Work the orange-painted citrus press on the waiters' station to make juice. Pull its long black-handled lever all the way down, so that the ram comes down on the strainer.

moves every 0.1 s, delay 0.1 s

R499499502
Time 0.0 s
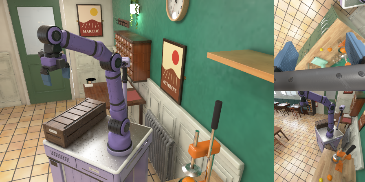C523 R411577459499600500547501588094e462575536

hold
R500499501
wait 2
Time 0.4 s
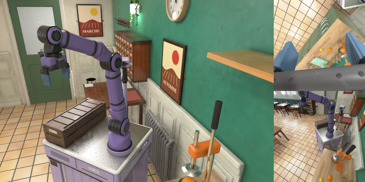C523 R411577459499600500547500588094e462575536

hold
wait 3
Re504500498
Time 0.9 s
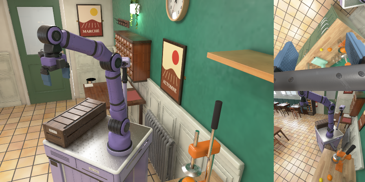C523 R411577459499600500547500588094e462575536

R500499502
hold
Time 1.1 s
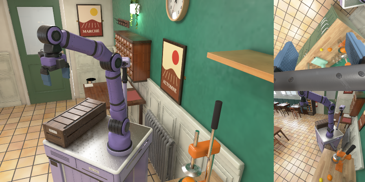C523 R411577459499600500547500588094e462575536

R500499502
hold
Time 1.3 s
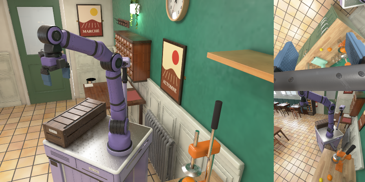C523 R412577459499600500547500588094e462575535

hold
Re504500498
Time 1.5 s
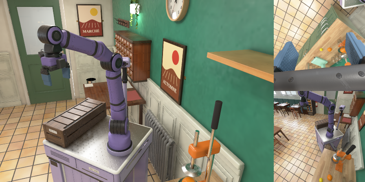C523 R411577459499600500547500588094e463575535

hold
R501499501
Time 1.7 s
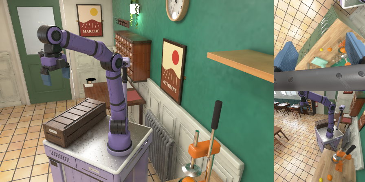C523 R411577459500600500547500588094e463575535

hold
Re503500498
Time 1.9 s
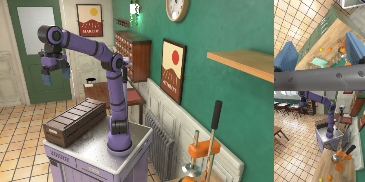C523 R412577459500600500547500588094e463575535

hold
hold
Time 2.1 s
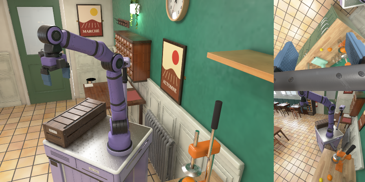C523 R411577459500600500547500588094e464575534

R499499502e504500498
R504500502498498500500
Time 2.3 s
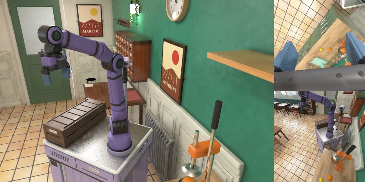C523 R411577459500600500547500588094e464575534

R514502502494494500500
R522504504490491499500
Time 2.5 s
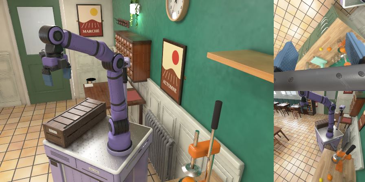C523 R413577458500600498545502589094e465575535

R532507504487489499500
R539508504486488499500
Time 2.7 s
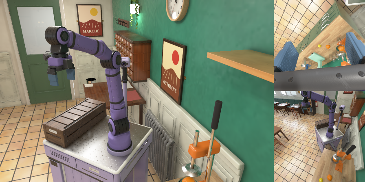C523 R419579459501599489538510592094e460575545

R543508506486487500500
R545508505485486501500
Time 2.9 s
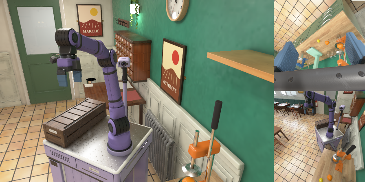C523 R428581460502598479529519594094e453576557

R545508505485487501500
R545508505486487502500
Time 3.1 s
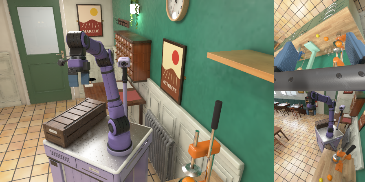C523 R437583460504595469519530593094e447578567

R545508504486487503500
R544508503485487503500
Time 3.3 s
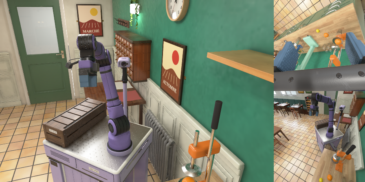C523 R447585461505591460510540591094e443581574

R544508503485488504500
R545508503486488505500
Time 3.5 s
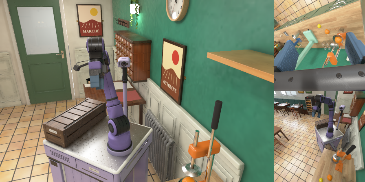C523 R457587461507587450500550587094e440583579

R545508503486488505500
R545508502486488506500
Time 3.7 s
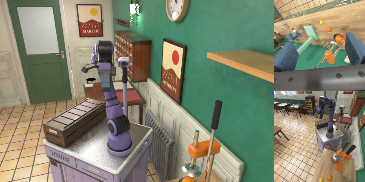C523 R467589461508581443490558581094e437584583

R544508502486489507500
R545508501486489507500
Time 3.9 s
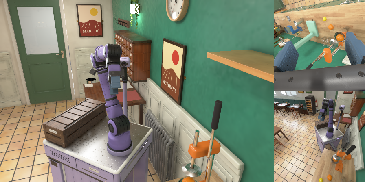C523 R476591462509575435480565573094e436586585

R544507501486490507500e505500506
R544507500486490508500e510499504
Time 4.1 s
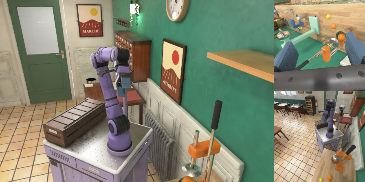C523 R486592462511569428471571564094e436586586

R544507499486491509500
R543507498486491510500
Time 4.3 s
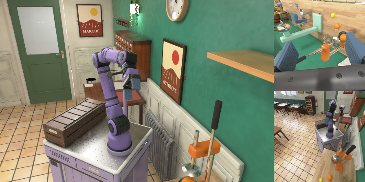C523 R496594461512562422462575554094e438586587

R544507497486491510500
R544506497486492510500
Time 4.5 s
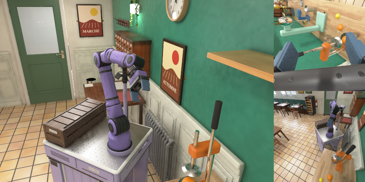C523 R506596461512554417453577543094e441585587

R544505496486493511500
R544506494486493512500
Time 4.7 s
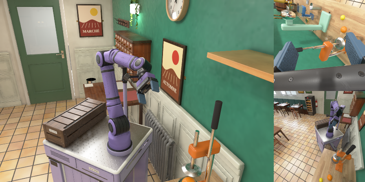C523 R515597460513546412444577532094e445584586

R543505493486493512500
R543505491486494512500
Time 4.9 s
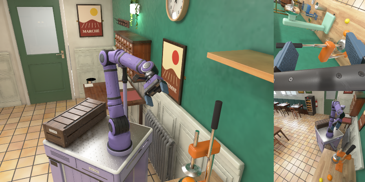C523 R525598458514538409436574521094e452582585

R542504490487495512500
R542504488487496513500
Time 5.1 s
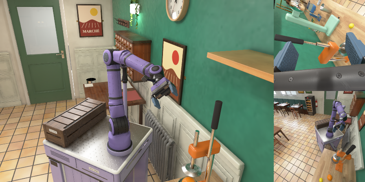C523 R535600456514530406428569511094e458580583

R541503486487496513500e529492474
R541502483487496513500
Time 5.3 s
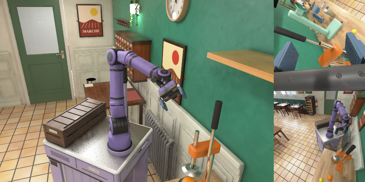C523 R544601453514523404422562503094e465579578

R539500480487497514500
R538500477487498514500
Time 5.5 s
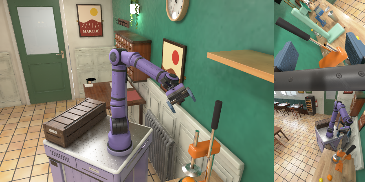C523 R553601449515515402416553496094e471577571

R536499474487498514500
R533498471487498515500
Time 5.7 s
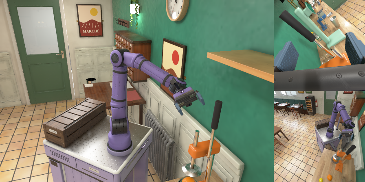C523 R562601443515508401410543490094e474575559

R529496468487499515500
R525495467488500515500
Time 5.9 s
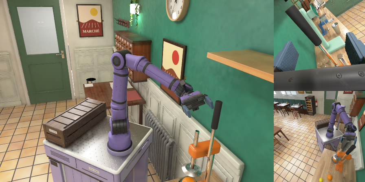C523 R569601437516500401406532485094e477575545

R520494468488501515500
R515494472488501514500
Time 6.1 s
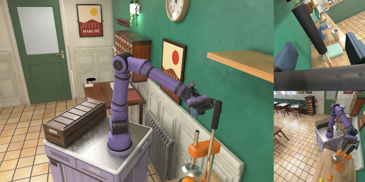C523 R574600429515493401403520483094e480576533

R510495475490501513500
R506494479493502510500
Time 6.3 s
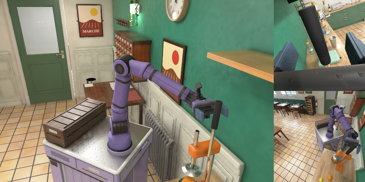C523 R578599423516487402402508483094e482578524

R504495484496501505500
R503497490498500502500
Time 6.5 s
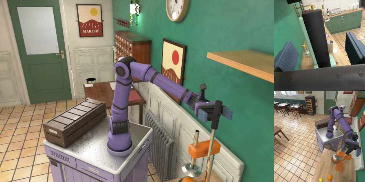C523 R579598418515484402401501485094e484579518

R500497496
hold
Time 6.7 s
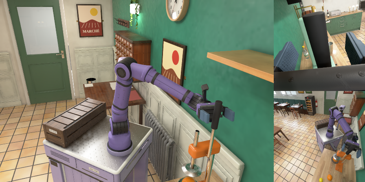C523 R580597416515483403401500484094e485580516

hold
hold
hold
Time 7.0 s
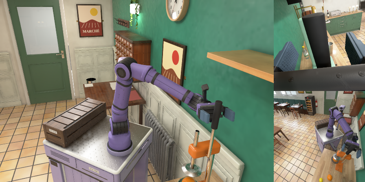C523 R580597416515483403401500484094e485580516

hold
R499498503
R498498503
hold
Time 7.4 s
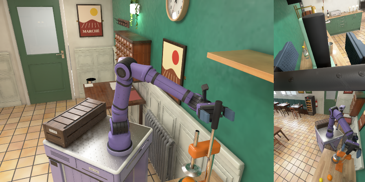C523 R580597416515483403401500484094e485580516

hold
hold
R498498503500500500460
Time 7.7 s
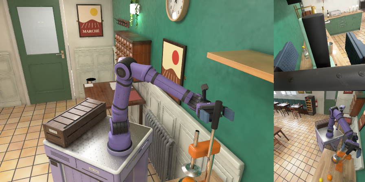C523 R579597416515483403401500484094e485580516

R496498504500500500460
R496499503500500500460
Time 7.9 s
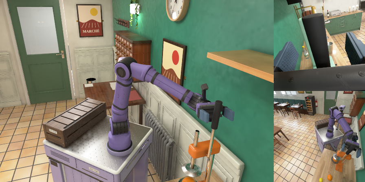C523 R579597417515483403401500484084e485580517

R497499501500500499460
R491499499501500496460
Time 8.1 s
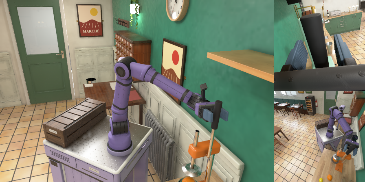C523 R578597417515483403401500484054e484579517

R483499497502500492460
R475501494504500487469
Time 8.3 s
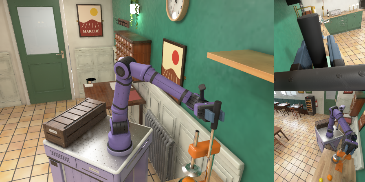C523 R576597416515484402401504484025e484579518

R469503492505500484500
R468506492505500483500
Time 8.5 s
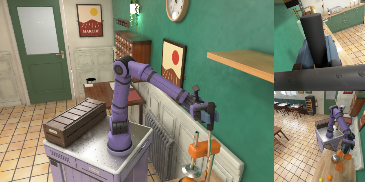C523 R570598414514485402403516484025e482578520

R468508492505501483500
R469510492505501483500
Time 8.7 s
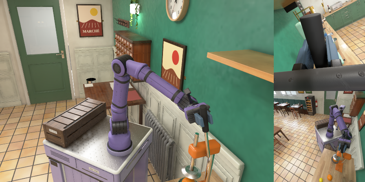C523 R564600412512488402406530485025e480577523

R469512493505501483500
R470515493506501483500
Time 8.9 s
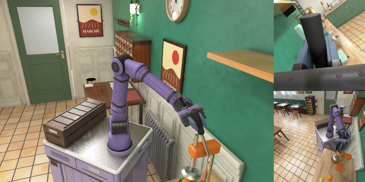C523 R557602410511490401410542486025e479577526

R471517493506501483500
R473519494506501483500
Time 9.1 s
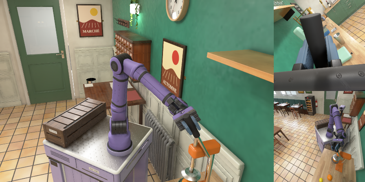C523 R551606408509493401417554488025e477576528

R474520494505501483500
R475522495506501483500
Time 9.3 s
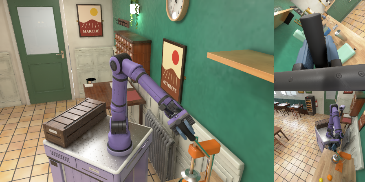C523 R545611407509496400425565491025e476576529

R477523496506501483500
R479526496506501482500
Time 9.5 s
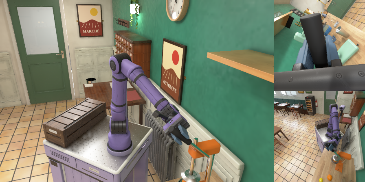C523 R541616405508499400434575494025e476576529

R481526497505501483500
R483528497506501483500
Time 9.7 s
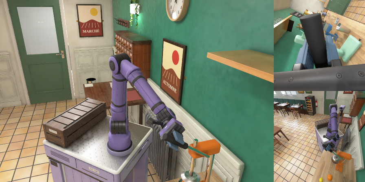C523 R536622404508502400444583497025e475576528

R485529498506500482500
R487530499506500482500
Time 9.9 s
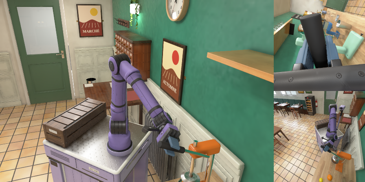C523 R533628403509505400456590500025e475576527

R489531500506501483500e494503485
R492530501506501483500
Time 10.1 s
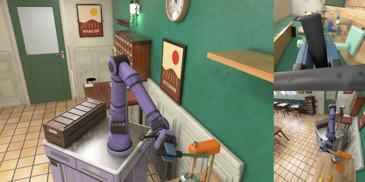C523 R531635402510508401468595504025e474577524

R494529501505500484500
R496525502504500486500
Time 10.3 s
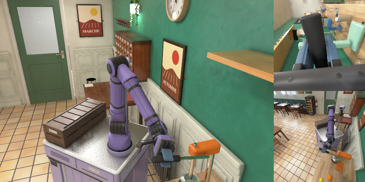C523 R529642401510510401480598508025e473578520

R498519502504500489500
R499511503502500494500
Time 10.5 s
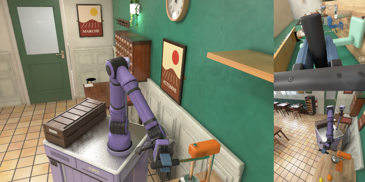C523 R528648401512512401490599511025e472579517

R499506503502500496500
R499506503
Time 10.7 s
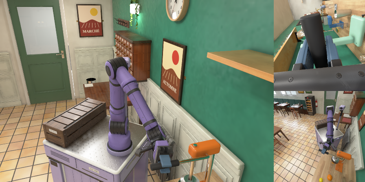C523 R528648401512512401491599511026e472579516

R499507503
hold
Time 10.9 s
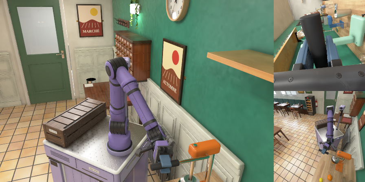C523 R528648401512512402492599511026e472579516

R499508503502501496500
R499509503
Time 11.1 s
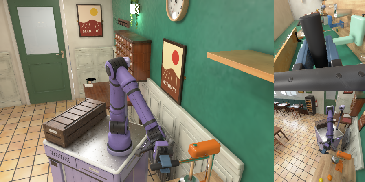C523 R528648401512512402492599511026e472579515

hold
R498510503502500497500
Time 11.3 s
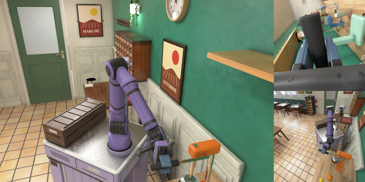C523 R528648401512512402493599511026e472579515

R498510503502500496500
R498511503
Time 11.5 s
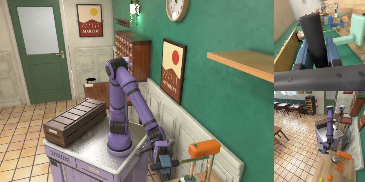C523 R529648401512512402494599511026e471579515

hold
R498512503
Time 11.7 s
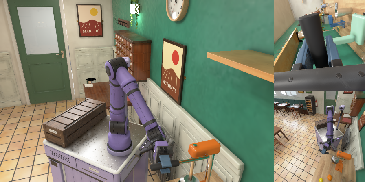C523 R529648401513512402494599511027e471579515

hold
hold
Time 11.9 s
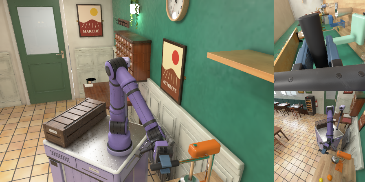C523 R529648401513512402495599511027e471579515

R499501503501501503540
R499490503499501508540
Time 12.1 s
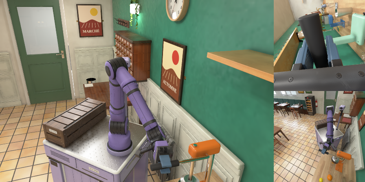C523 R529648401512512402494599511028e471579515

R501474503496500513540
R504465502495500516535
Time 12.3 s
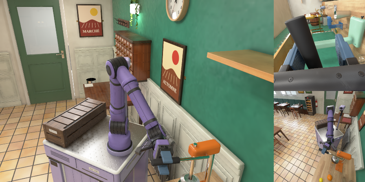C523 R529646402511512401486598510069e472579517

R506463503494500518500
R508464504494500518500
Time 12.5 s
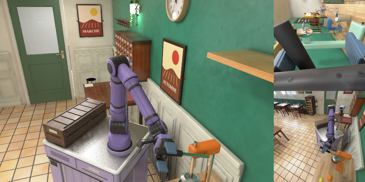C523 R530638402510509401473596506094e473578521

R511465505494500518500
R513466506494500518500
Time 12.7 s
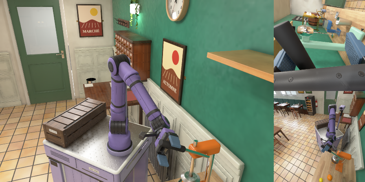C523 R532631403509506401459591502094e474577525

R515467506494500518500
R517469507494500518500
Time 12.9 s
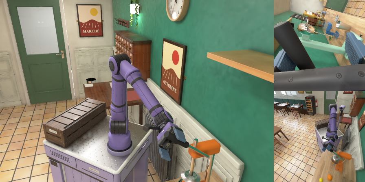C523 R535624404508503400447585498094e475576527

R520470508494500518500
R522472509494500518500
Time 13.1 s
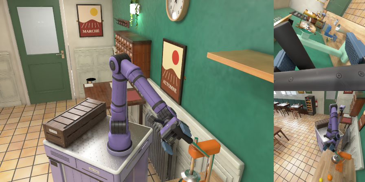C523 R539617405508500400436577495094e475576529

R524474509494500518500
R525476509494499518500
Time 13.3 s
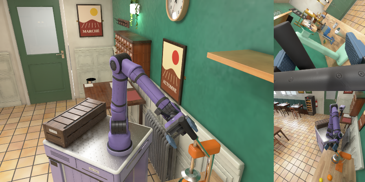C523 R545612407508497400426567492094e476576529

R526477510494499518500
R527479511494500518500
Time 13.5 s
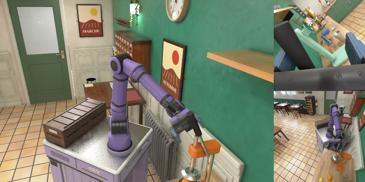C523 R550607408509494401417555489094e477576529

R529482511494500519500
R530485510494500518500e505503486
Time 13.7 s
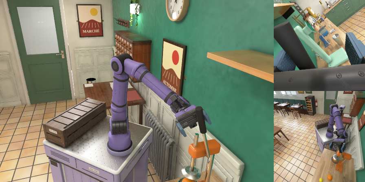C523 R557603410510491401410543487094e478576528

R528488510494500516500e505503485
R525491510495500515500
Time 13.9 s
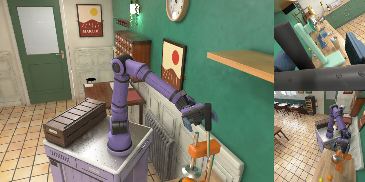C523 R563600412511488401406530486094e479577525

R523493512495499513500
R519496515496499511500
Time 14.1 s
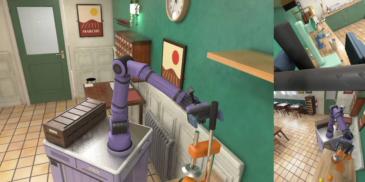C523 R569598414512486402403518485094e481578522

R513498522497500509500
R508501530498500507500
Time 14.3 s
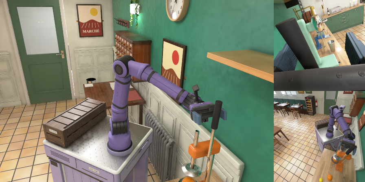C523 R573598417514485402402510484093e482578521

R502504540498499505500
R495506547500499503500
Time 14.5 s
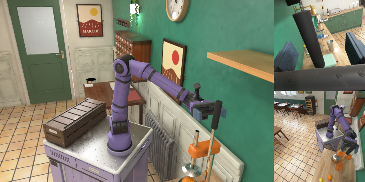C523 R574599424515484402401505484093e482578524

R488509551505500502500
R483512550510500502500
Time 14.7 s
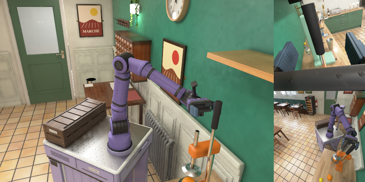C523 R573601435516485402401503483093e481576532

R478514547514500502500
R474515543516500502500
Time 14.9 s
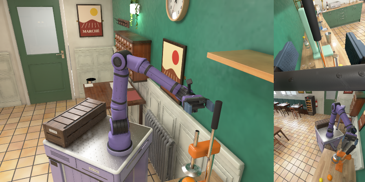C523 R569604446516494402401503484093e478575543

R470516539516500502500e482505562
R468516537515500502500
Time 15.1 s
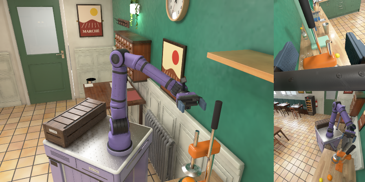C523 R564607454516506401401504484093e474575556

R469514531512500502500
R474511523508499501500
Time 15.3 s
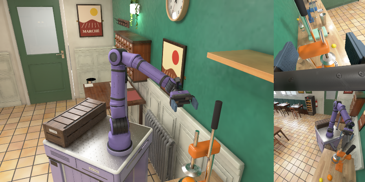C523 R557611462516516403401504484093e470577569

R484506512504500501500
hold
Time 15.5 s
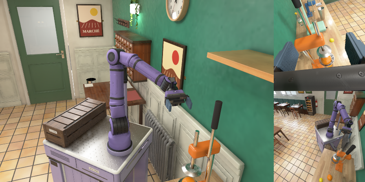C523 R552613466517520404401504483093e466578578

hold
hold
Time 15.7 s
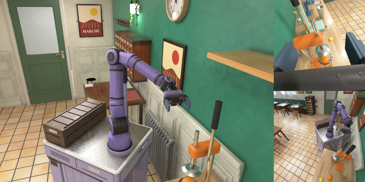C523 R551614467516521404401503484093e465579579

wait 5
R498499500
hold
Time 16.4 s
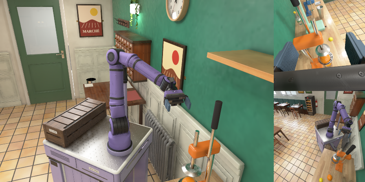C523 R552614466516521404401503484093e465579579

hold
hold
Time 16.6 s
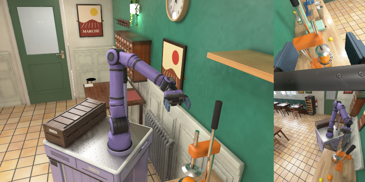C523 R551614466516521404401503484093e465579579

hold
hold
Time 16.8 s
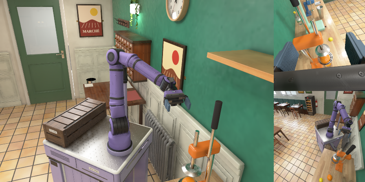C523 R551614466516521404401503484093e465579579

hold
hold
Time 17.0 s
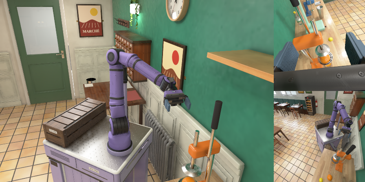C523 R551614466516521404401503484093e465579579

hold
hold
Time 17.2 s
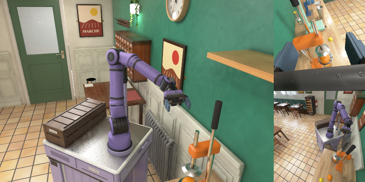C523 R551614466516521404401503484093e465579579

done
